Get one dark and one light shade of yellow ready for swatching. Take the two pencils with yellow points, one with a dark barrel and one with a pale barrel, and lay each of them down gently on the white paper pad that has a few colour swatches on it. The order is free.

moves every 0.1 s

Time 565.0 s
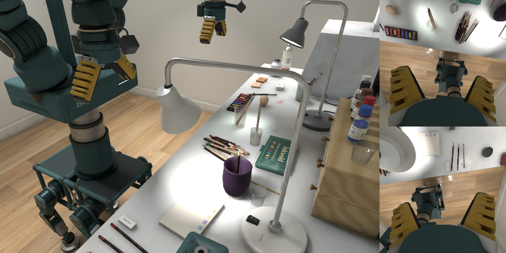C532 R461555376500600500453500412087e393468410 L520555484500600500453500412087e465469536

R500500500500500500460
R502501503500499499460
R504503508500499497460
R509505517499498494461
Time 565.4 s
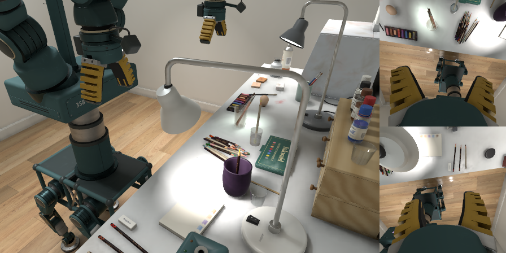C532 R462556379503600500454501411055e393468410 L520555483500600500453500412087e465469536

R515508525498496492500
R520511533498494489500
R524514537498493487500
R527515539497493485500
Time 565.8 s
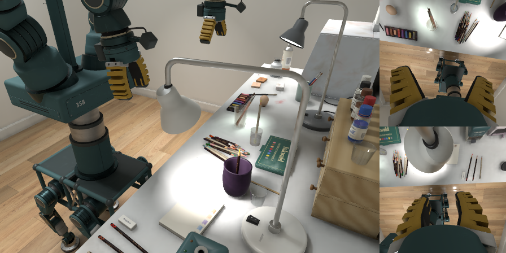C532 R471561394521598498464506407047e393467412 L520555483500600500453500412087e465469536

R528516538497493485500
R530517537498493485500
R533518536498493485500
R534519534497493485500
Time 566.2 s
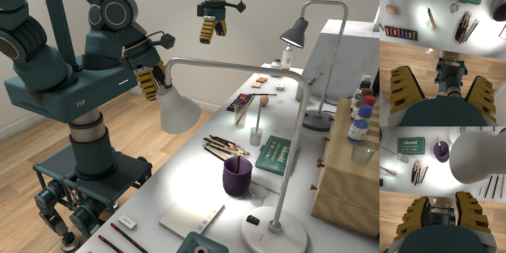C532 R485569410542591498475509404047e400467415 L520555483500600500453500412087e465469536

R535519532497493485500
R536520531498493485500
R537520529498493486500
R538521528497493486500
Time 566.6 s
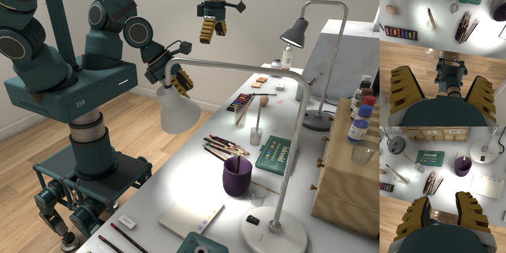C532 R500578424560580501488510401047e418470426 L520555483500600500453500412087e465469536

R539520526497493485500
R539520524497494486500
R539521523497494486500
R539522524497494486500
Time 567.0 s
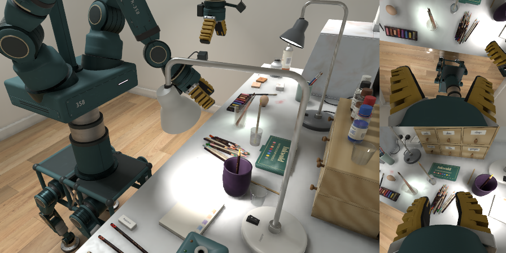C532 R517587436575565505500508400047e437480441 L520555484500600500453500412087e465469536

R539522523497494487500
R540521523497494487500
R540522522497494486500
R538522521497494487500e528540519
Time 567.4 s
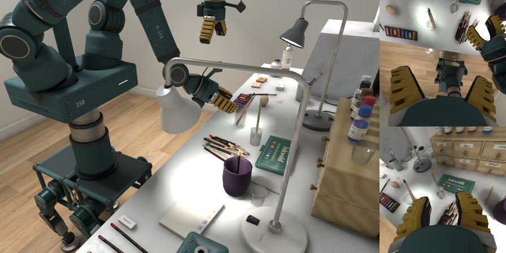C532 R534596446586550511511504401047e451496451 L520555483500600500453500412087e465469536

R533519518497495490500e522537516
R525515513498497492500e515529510
R518512508499498494500e511522505
R512507503e507514502
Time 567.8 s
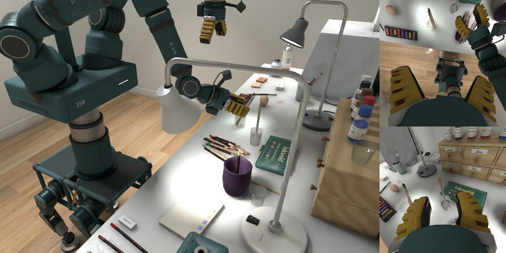C532 R544602452590541514516500401047e458509456 L520555483500600500453500412087e465469536

R506504501
hold
hold
hold
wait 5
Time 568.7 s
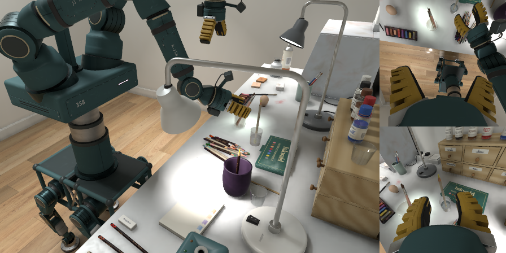C532 R545603452590541514516500401047e459510456 L520555484500600500453500412087e465469536

R504501501500500500476
R509503502
R515505503
R520507504500499500500
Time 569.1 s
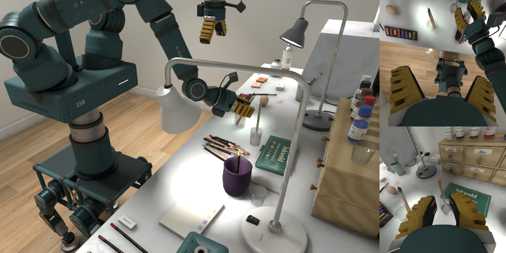C532 R550604453590541514516500401026e460513456 L520555484500600500453500412087e465469536

R522508504
R520508503
R515505503500500499500
R511503502
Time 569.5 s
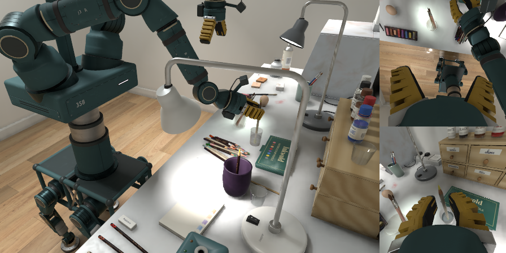C532 R558607455590540515516500401026e463520456 L520555484500600500453500412087e465469536

R505501501
hold
hold
R500500500500500500474
hold
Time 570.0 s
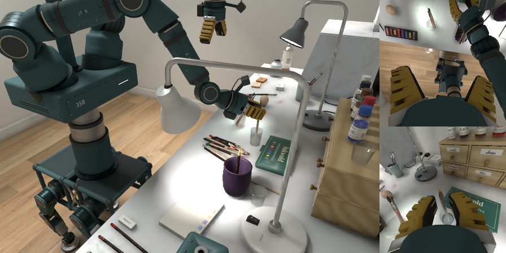C532 R558607455590540515516500401026e463521456 L520555484500600500453500412087e465469536

hold
hold
hold
hold
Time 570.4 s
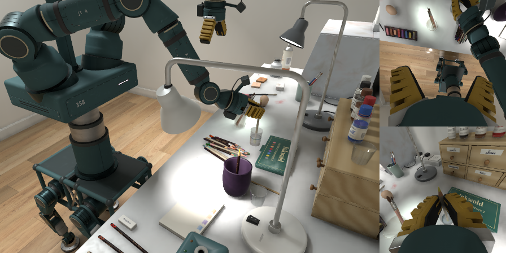C532 R558607455590540515516500401004e463521456 L520555484500600500453500412087e465469536

R500500500
R500496500
R500490500
R500481500
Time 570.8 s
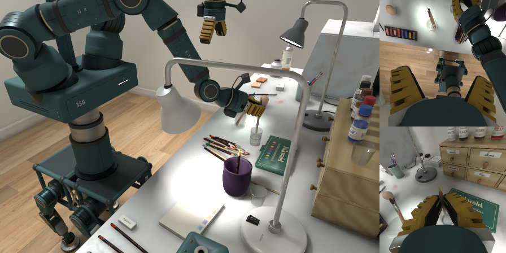C532 R558605455590540515516500401004e462519456 L520555484500600500453500412087e465469536

R500474500
R500471501e492478502
R500472501
R501478500
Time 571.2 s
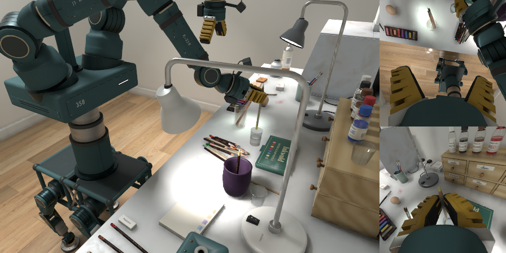C532 R558592455590540515516500401004e459510456 L520555484500600500453500412087e465469536

R500486499
R500494500
hold
hold
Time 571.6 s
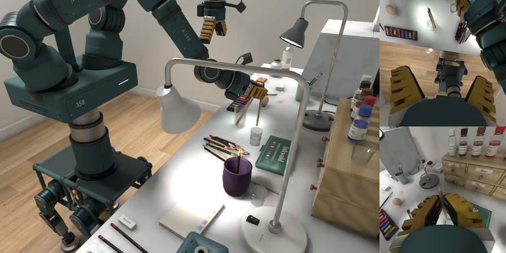C532 R558590455590540515516500401004e458508455 L520555484500600500453500412087e465469536

hold
R499499499502501500500
R498499498504503501500
R496499497507505502500
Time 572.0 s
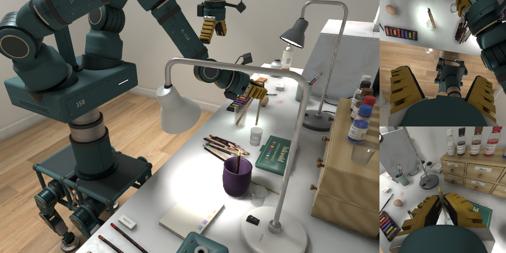C532 R558590455590541514513505401004e458507455 L520555484500600500453500412087e465469536

R493499496510508502500
R491499494512510502500
R489499493514511503500
R487500491515511503500
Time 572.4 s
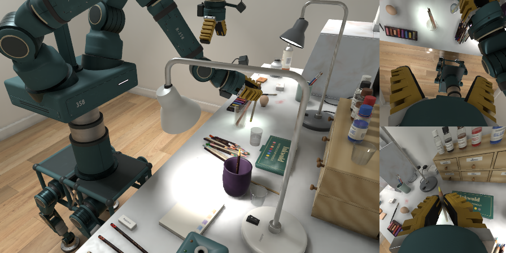C532 R553589452590542508497524403004e456504452 L520555484500600500453500412087e465469536

R485501489514511503500
R484502489515511503500
R482504488515511503500
R480505485514512503500
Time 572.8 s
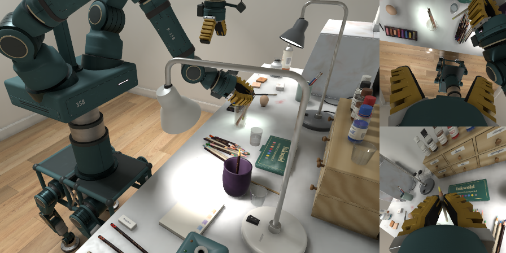C532 R546590446589546502480545413004e454500447 L520555484500600500453500412087e465469536

R478506484514512503500e494493488
R475509483515512503500e493494484
R473510481515511503500e493495480
R471511479514511503500e492495477
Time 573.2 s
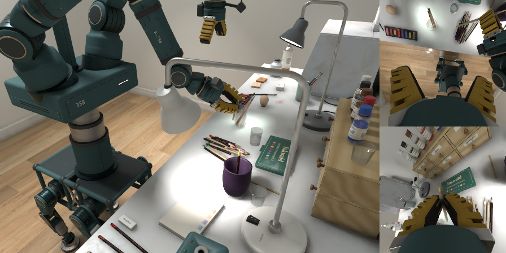C532 R535594438587550497463561430004e451497439 L520555483500600500453500412087e465469536

R470513477514512504500e492497474
R468516475514512504500e491499472
R467516473514512504500e489500469
R465518471514512504500e489502468
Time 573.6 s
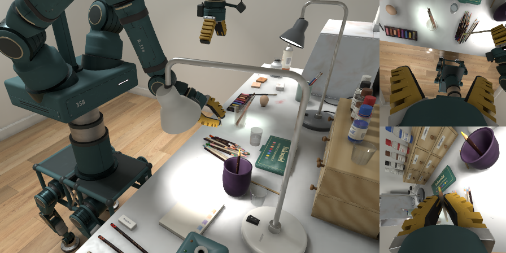C532 R520601426582557493447571453004e447496427 L520555484500600500453500412087e465469536

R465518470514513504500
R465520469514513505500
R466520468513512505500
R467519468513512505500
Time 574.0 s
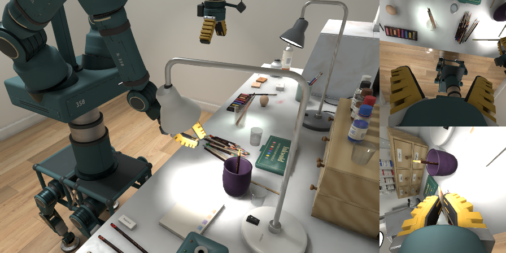C532 R505610412576564490435573479004e441498412 L520555484500600500453500412087e465469536

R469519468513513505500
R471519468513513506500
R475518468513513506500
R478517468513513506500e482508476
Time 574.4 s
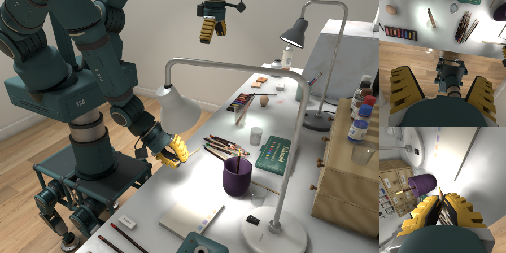C532 R493618398567573489427568508002e433502398 L520555484500600500453500412087e465469536

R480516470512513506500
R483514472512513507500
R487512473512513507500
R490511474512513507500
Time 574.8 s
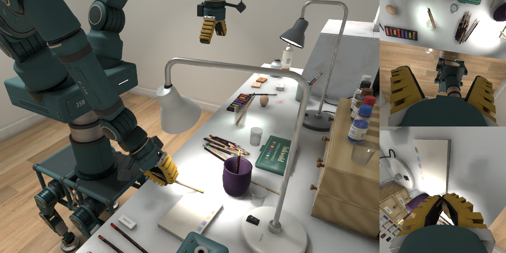C532 R487624385558581491425557534000e426506389 L520555484500600500453500412087e465469536

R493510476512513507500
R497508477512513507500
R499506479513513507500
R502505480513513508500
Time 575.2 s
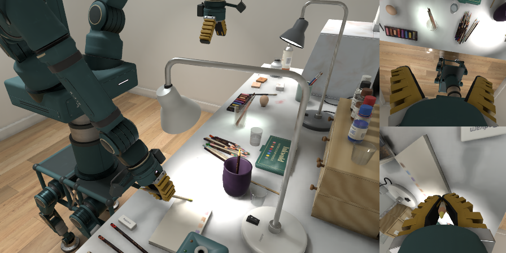C532 R486627376547588497429540558000e422510384 L520555484500600500453500412087e465469536

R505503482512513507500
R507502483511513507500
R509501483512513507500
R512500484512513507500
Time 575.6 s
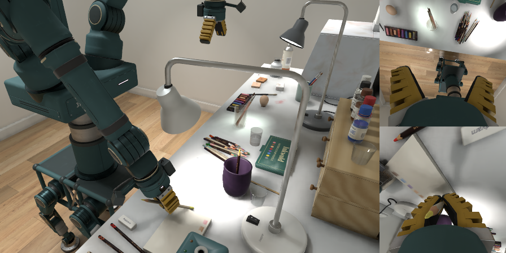C532 R490627368537593505439520577000e424514383 L520555484500600500453500412087e465469536

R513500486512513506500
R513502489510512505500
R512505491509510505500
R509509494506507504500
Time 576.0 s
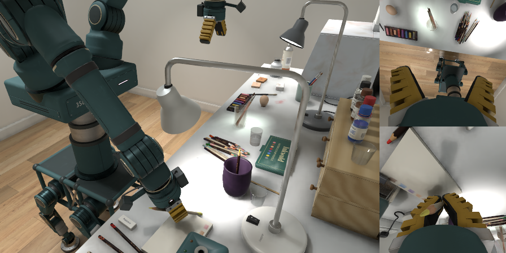C532 R495628363531594514452503588001e429520384 L520555484500600500453500412087e465469536

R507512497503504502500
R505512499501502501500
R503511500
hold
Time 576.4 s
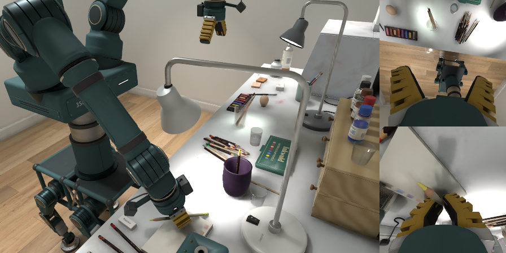C532 R497632363530594516454500589002e431525384 L520555484500600500453500412087e465469536

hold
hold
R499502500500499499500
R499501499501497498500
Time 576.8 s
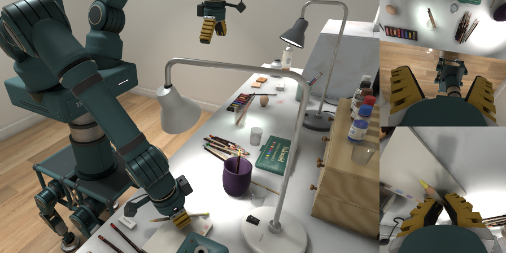C532 R497633363531593517453500588002e431526384 L520555484500600500453500412087e465469536

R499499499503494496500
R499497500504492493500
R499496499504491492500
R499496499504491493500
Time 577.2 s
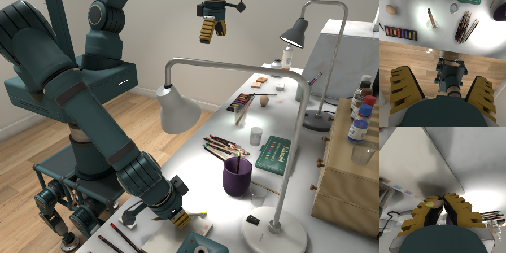C532 R496631363538589526443500582001e425529379 L520555484500600500453500412087e465469536

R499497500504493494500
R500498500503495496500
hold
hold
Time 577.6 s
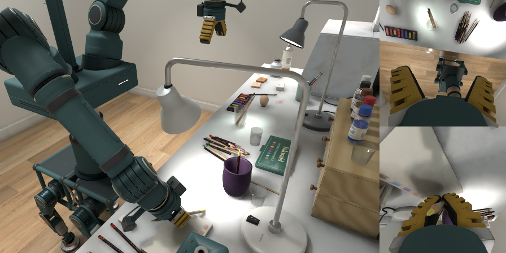C532 R496630363540586532438500579000e421531376 L520555483500600500453500412087e465469536

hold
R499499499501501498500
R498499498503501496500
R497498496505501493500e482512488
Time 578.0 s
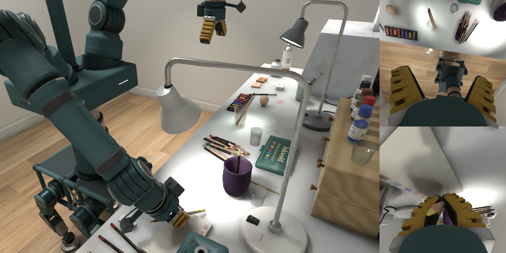C532 R496630362543583534439500579000e419532375 L520555484500600500453500412087e465469536

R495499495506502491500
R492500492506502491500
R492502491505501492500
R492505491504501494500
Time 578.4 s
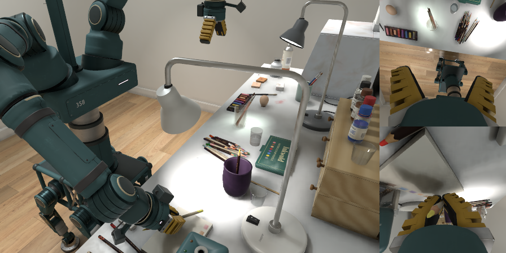C532 R493630359554575539441501580000e410538369 L520555484500600500453500412087e465469536

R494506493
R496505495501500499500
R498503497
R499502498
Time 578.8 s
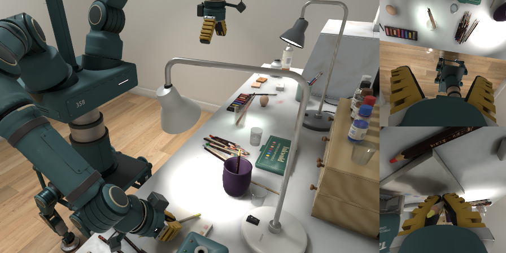C532 R491632357555573540441500581000e408542368 L520555484500600500453500412087e465469536

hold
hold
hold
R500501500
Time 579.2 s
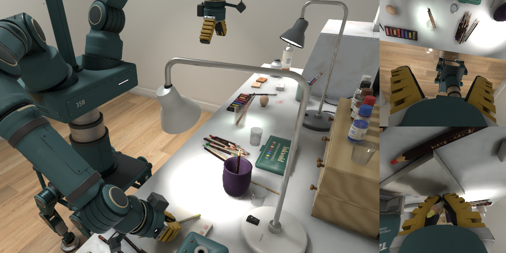C532 R491632357555573540441500581000e408542368 L520555484500600500453500412087e465469536

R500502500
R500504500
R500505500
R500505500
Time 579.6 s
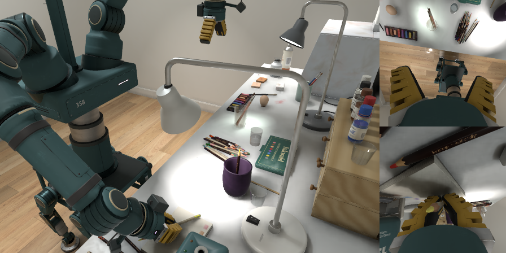C532 R491634356556573540441500581000e408543368 L520555484500600500453500412087e465469536

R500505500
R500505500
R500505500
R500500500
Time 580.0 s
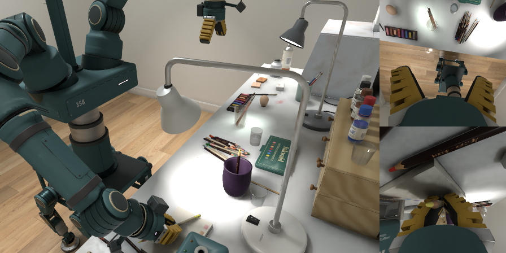C532 R491635357556573540441500581001e408544368 L520555484500600500453500412087e465469536

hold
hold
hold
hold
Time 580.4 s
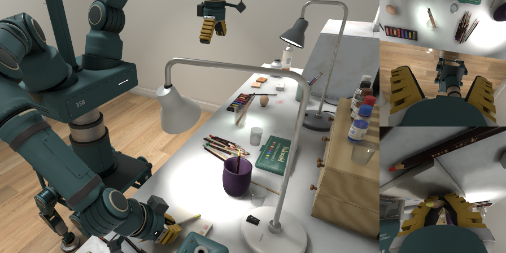C532 R491634357555573540441500581001e408544368 L520555484500600500453500412087e465469536

hold
R501501501
R502501503
R503501507
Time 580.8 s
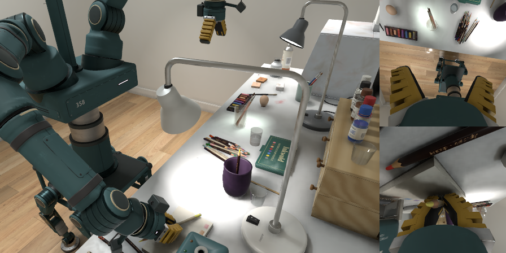C532 R491634357555573540441500581001e408544368 L520555484500600500453500412087e465469536

R505501510
R506501512
R507501514
R507501515
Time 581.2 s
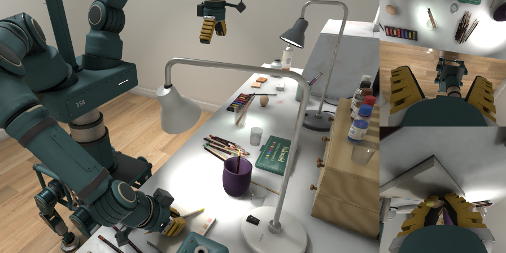C532 R494634363555573540441500581001e409542369 L520555484500600500453500412087e465469536

R507501514
R506501512
R505501509
R503501505
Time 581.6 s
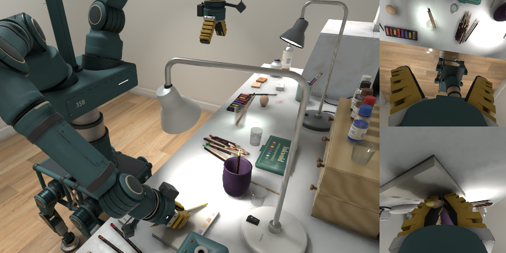C532 R496635367555573540441500581001e411541369 L520555484500600500453500412087e465469536

hold
hold
hold
R500500501500500500511
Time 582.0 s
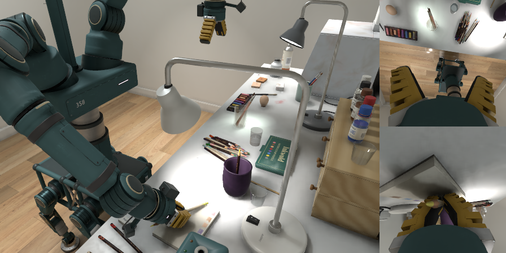C532 R496634367555573540441500581001e411541369 L520555484500600500453500412087e465469536

hold
hold
hold
hold
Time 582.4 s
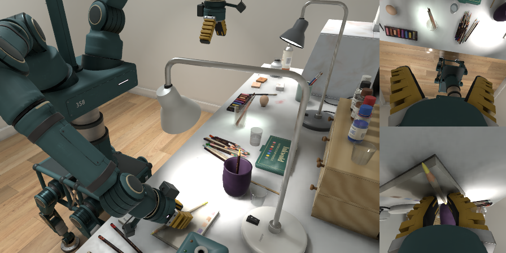C532 R496635368555573540441500581019e411541369 L520555484500600500453500412087e465469536

hold
R500499500
R499496499
R498493499
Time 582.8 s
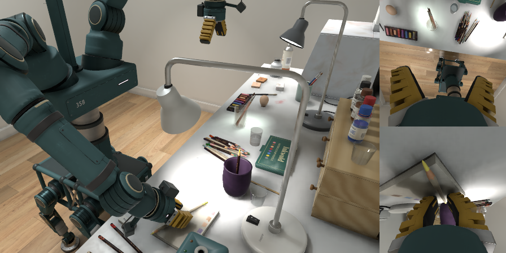C532 R496633367555573540441500581019e411541369 L520555484500600500453500412087e465469536

R497490499498500500500
R495488500496499500527
R494488503493498499500
R493490505489497499500
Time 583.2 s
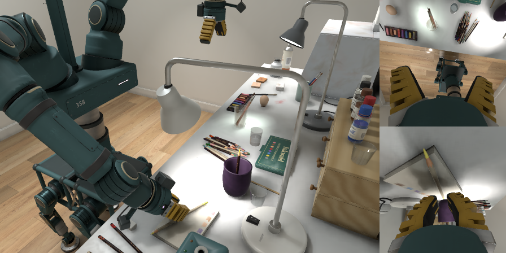C532 R494628368556575535440508579026e409534369 L520555484500600500453500412087e465469536

R492494508486496499500
R492497510483495499500
R494499511482494499500
R495499513482494499500
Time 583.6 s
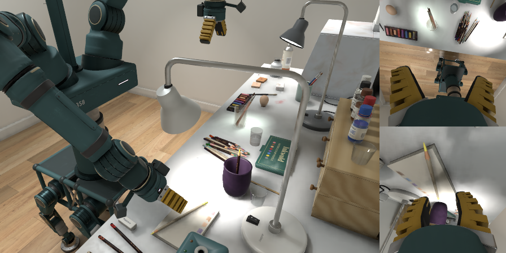C532 R490627372555581519434529569048e408525371 L520555483500600500453500412087e465469536

R495499513482494500500
R496498512482494500500
R497498513482495500500
R498499514482495500500
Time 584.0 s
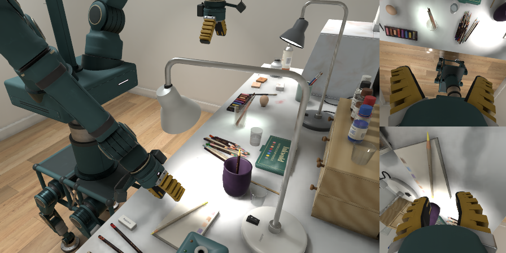C532 R489626378555583501429546553048e413517376 L520555483500600500453500412087e465469536

R500499514482494501500
R502498514482494501500
R503497514482494501500
R504497515482494502500
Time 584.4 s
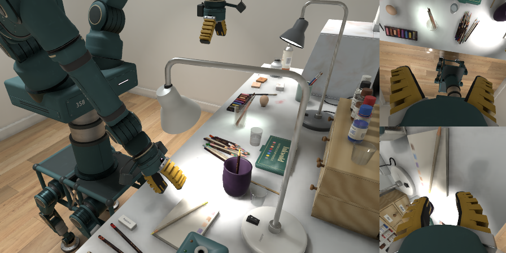C532 R489625384556581484425558532048e425510386 L520555484500600500453500412087e465469536

R506497514482494503500e536487537
R508497515481494503500
R510496515482494504500
R512496515482494505500
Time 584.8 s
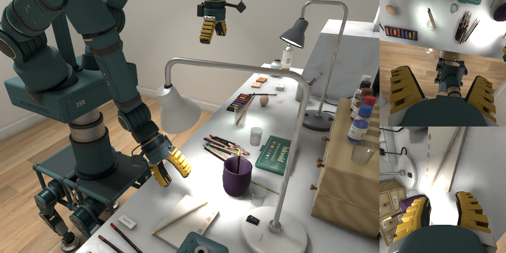C532 R493624391555577467420560507048e439506403 L520555484500600500453500412087e465469536

R513495514483495505500
R515494515483495505500
R517493514482494506500
R518493514482494506500
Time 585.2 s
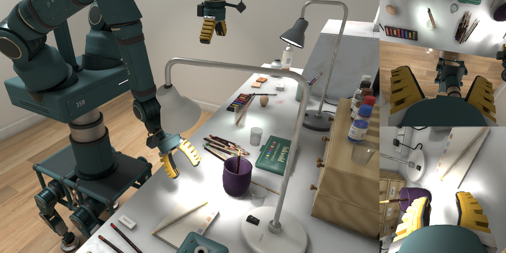C532 R499621397553570452416553484048e451505423 L520555484500600500453500412087e465469536

R521492514483495507500
R521492513483496507500
R522490514483495508500
R522490513483495508500
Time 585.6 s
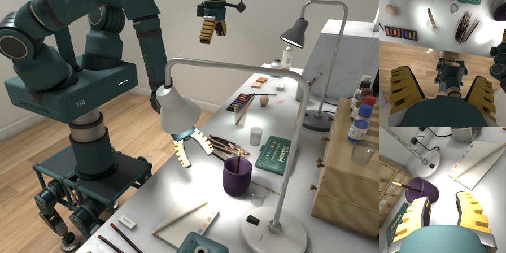C532 R509616403550561439414537466048e457507446 L520555484500600500453500412087e465469536

R523490511483495508500
R523490510484496508500
R524488511484496508500
R524488510484495508500
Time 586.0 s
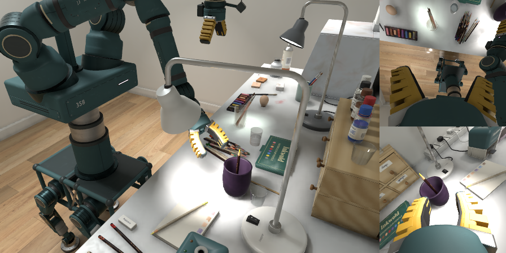C532 R519611408549550428413517453048e460514465 L520555484500600500453500412087e465469536

R521490508485496508500
R518493505488497506500
R514496503491497504500
R510498500494498503500
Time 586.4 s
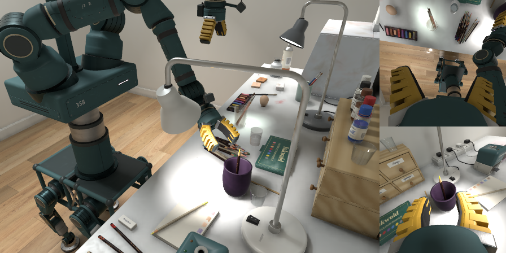C532 R526609410549541423415501447048e460519473 L520555484500600500453500412087e465469536

R505500499
R502501498
hold
hold
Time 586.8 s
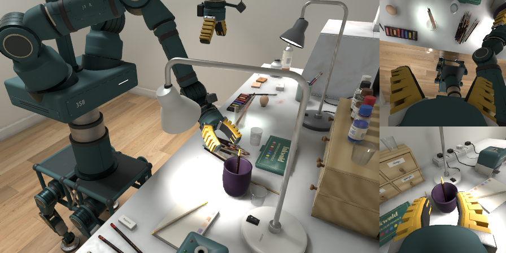C532 R527609409548541423415500447048e461521473 L520555484500600500453500412087e465469536

hold
hold
hold
R502501497500500500476
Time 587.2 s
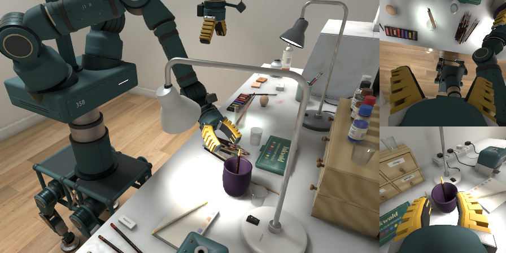C532 R527609409548541423415500447048e461521473 L520555484500600500453500412087e465469536

R504503493
R507504487
R510505483
R510506481
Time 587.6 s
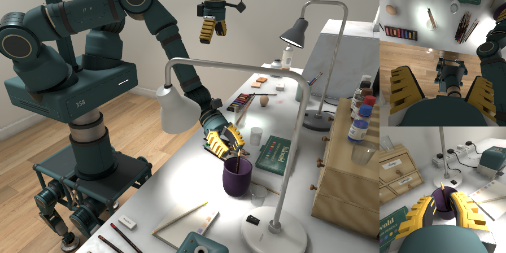C532 R531611403548541423415500447026e462524469 L520555484500600500453500412087e465469536

R510506482
R508504486
R505502491
R502501496
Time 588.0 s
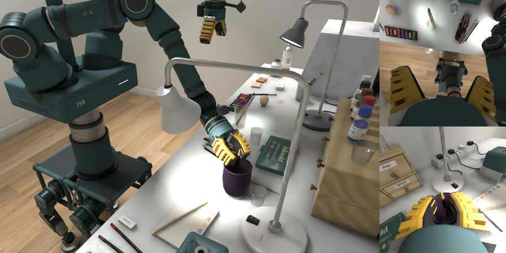C532 R534612398548541423415500447026e464527464 L520555484500600500453500412087e465469536

hold
hold
R500500500499500500474
hold
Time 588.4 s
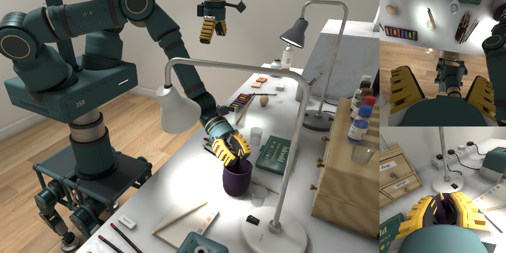C532 R534613397548540422415500447026e464528463 L520555483500600500453500412087e465469536

hold
hold
hold
hold
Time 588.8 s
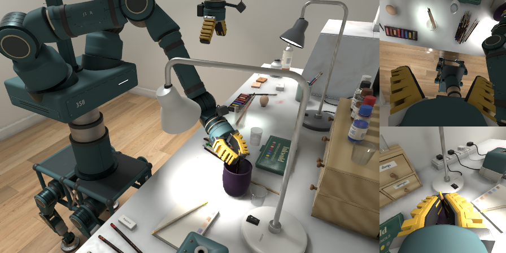C532 R534612398548540422415500447004e464528463 L520555484500600500453500412087e465469536

R500499500
R500494500
R500485500e497489504
R500473500e494479505
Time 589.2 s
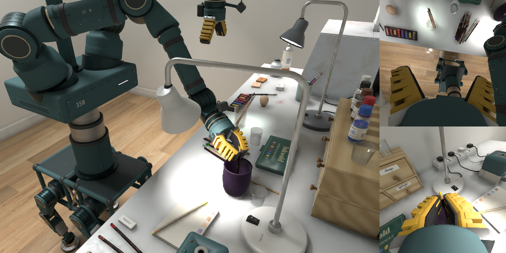C532 R534608398548540422415500447004e464525464 L520555484500600500453500412087e465469536

R500462500e491470503
R500458501e489467502
R500461500e489470501
R501470500500500500500e491478500
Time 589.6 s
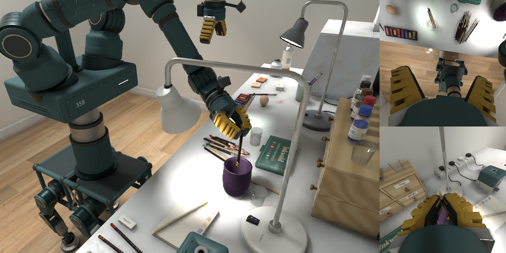C532 R534590398549540422415500447004e459512465 L520555484500600500453500412087e465469536

R501479499e494486500
R500490500
R500497500
hold
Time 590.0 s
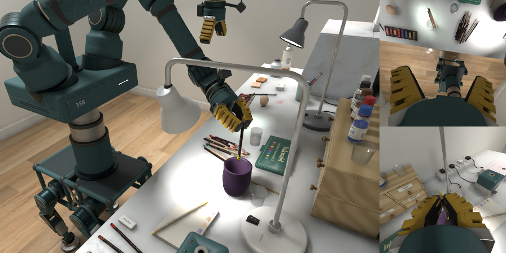C532 R534587398549540422415500447004e457508465 L520555484500600500453500412087e465469536

hold
R495499502501501499500
R488498506503502497500
R479497510506503494500
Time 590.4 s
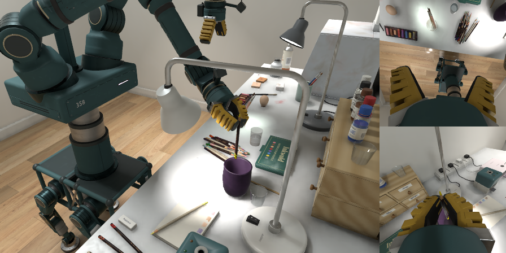C532 R530586399548541423414504449004e456506466 L520555484500600500453500412087e465469536

R470497512508505492500
R462498512510507491500
R457500512511508490500
R456503509512508490500
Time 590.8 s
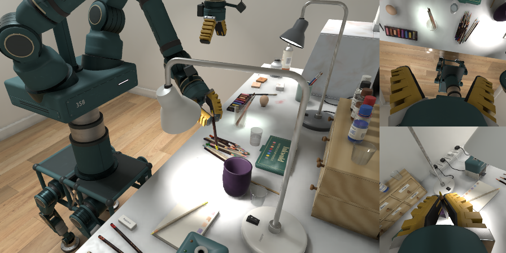C532 R513586404547547425412524459004e450496467 L520555484500600500453500412087e465469536

R458507505513508490500
R462510500513508490500
R464512496514508491500
R467514492514508492500
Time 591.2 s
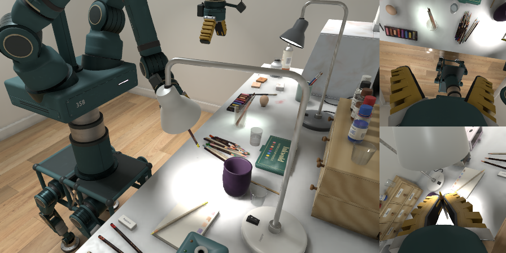C532 R497590404546555430413543477004e445487458 L520555484500600500453500412087e465469536

R470515490514509492500
R472515487515509493500
R475514485515508493500
R479514483514507493500
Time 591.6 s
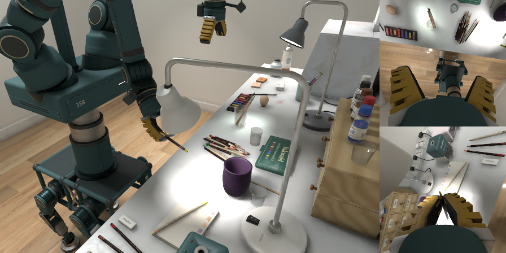C532 R485597398544565438417555500004e441484442 L520555484500600500453500412087e465469536

R481514481515508493500
R484513480515508493500
R486513479515508493500
R489512478515507494500
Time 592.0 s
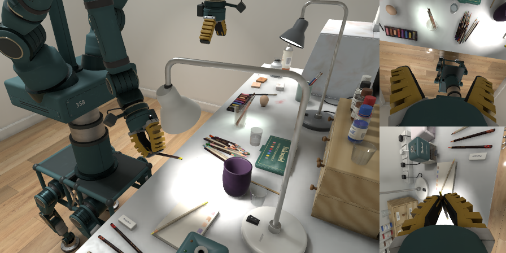C532 R478603388543574448424561523004e436485423 L520555484500600500453500412087e465469536

R490511477515507494500
R492510477515507494500
R493510476516507494500
R495509475516507493500
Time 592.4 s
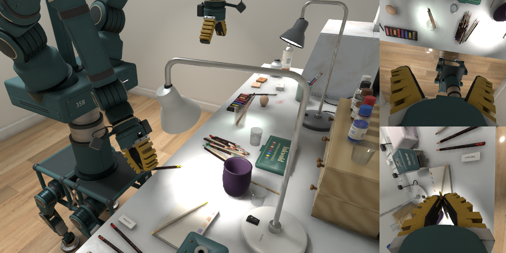C532 R475607378545581462433559545004e426488405 L520555484500600500453500412087e465469536

R496508475515508493500
R498506478513507495500
R498505481511506495500
R499504486508504496500
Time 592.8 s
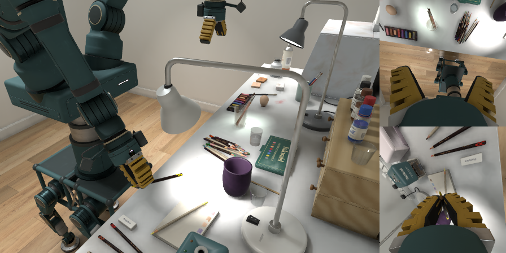C532 R474610369548583472443554562004e416493392 L520555484500600500453500412087e465469536

R499502490506502498500
R500501496503501499500
hold
R500500500
hold
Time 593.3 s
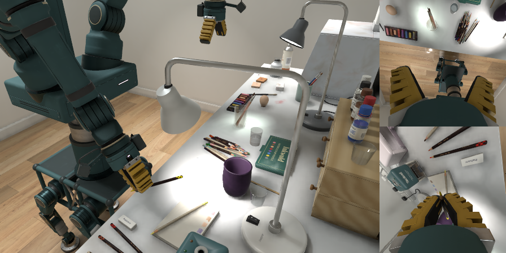C532 R474610367549584475445552565004e413494388 L520555484500600500453500412087e465469536

R500501499
R500505498502500500500
R500511495504500501500
R504516490508501502500
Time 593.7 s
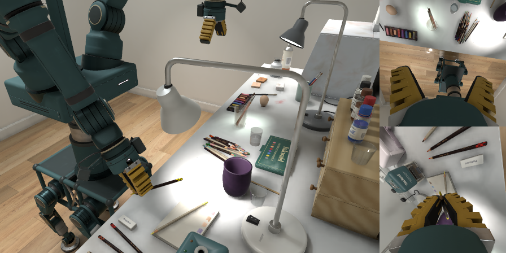C532 R474613366548585477444550567004e413497387 L520555484500600500453500412087e465469536

R512519487511502503500
R521520484514502505500
R529519483516502507500
R534518486515502507500
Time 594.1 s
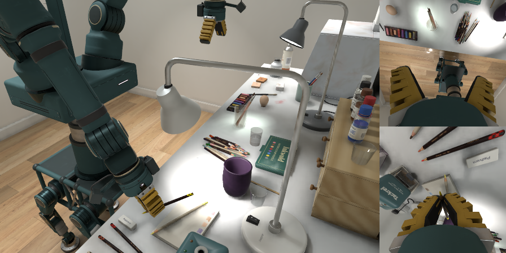C532 R483621359541591494443530577004e420507384 L520555484500600500453500412087e465469536

R534518489513502507500
R526518494509502506500
R519519497506501504500
R510518499
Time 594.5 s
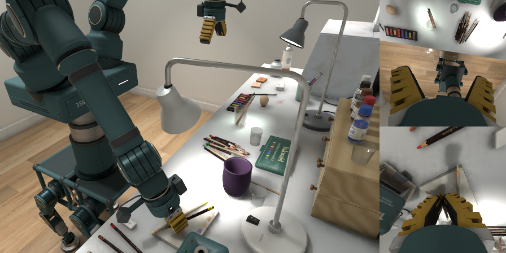C532 R495630356532594507443513581004e433522387 L520555484500600500453500412087e465469536

R504514499
R501508499500500500500
R500504500
hold
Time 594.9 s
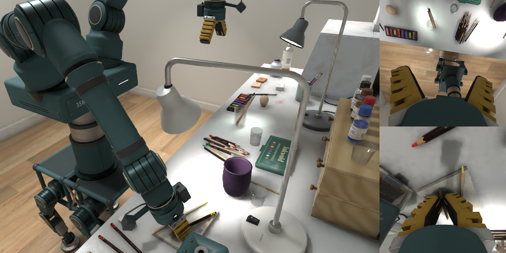C532 R496634356532595508443512581004e434526386 L520555484500600500453500412087e465469536

hold
hold
R500500500500500500511
hold
hold
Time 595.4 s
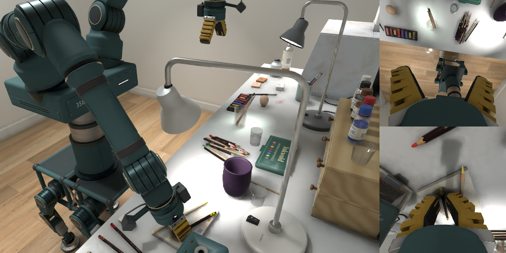C532 R496634356532595508443512581019e434526386 L520555484500600500453500412087e465469536

hold
R500498500
R499495500
R498491501
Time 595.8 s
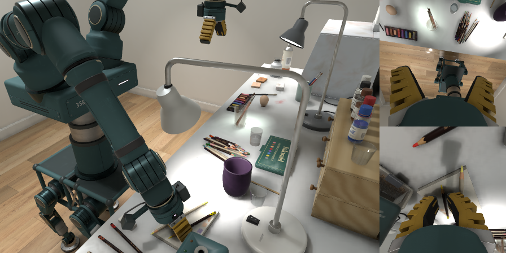C532 R496633356532595508443512581019e434525387 L520555483500600500453500412087e465469536

R495487502
R490484505501499500540
R483481508502497500540e482477495
R476480510502496500540
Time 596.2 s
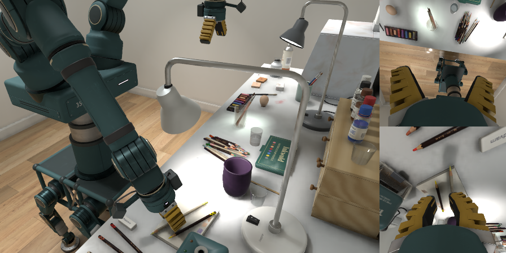C532 R490625359532594510441511580037e429518386 L520555484500600500453500412087e465469536

R470478510503495499540
R468477505503495499537
R467476496501498500500
R470479490500502501500
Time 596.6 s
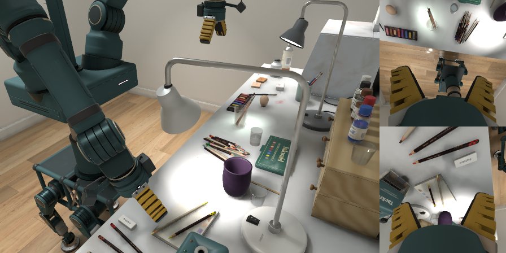C532 R476615359532594513438510577087e417505383 L520555484500600500453500412087e465469536

R473483487499504501500
R479488489498505501500
R484493493498504501500
R490497498498503501500
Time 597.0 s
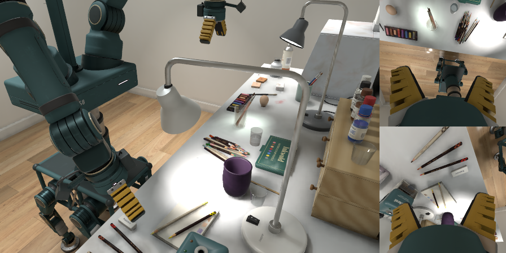C532 R468610355532595508443512581087e411499384 L520555484500600500453500412087e465469536

hold
R500500500
hold
hold
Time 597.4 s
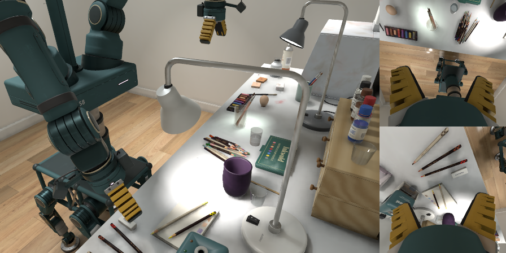C532 R467610355531595507443512581087e411498384 L520555483500600500453500412087e465469536

hold
hold
hold
hold
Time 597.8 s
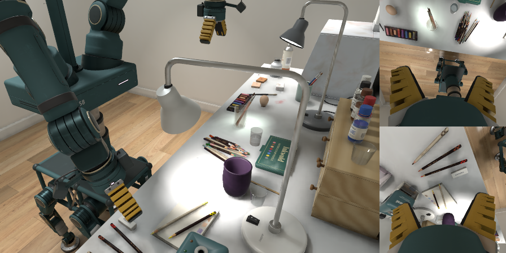C532 R467610355531595507443512581087e411498385 L520555483500600500453500412087e465469536

hold
hold
hold
hold
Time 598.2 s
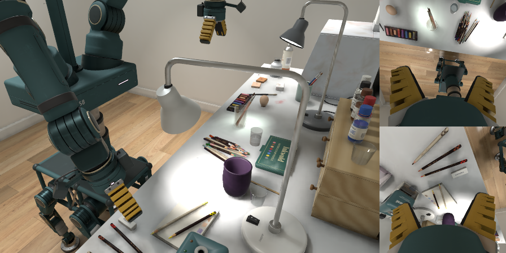C532 R467610355531595507443512581087e411498384 L520555484500600500453500412087e465469536

done
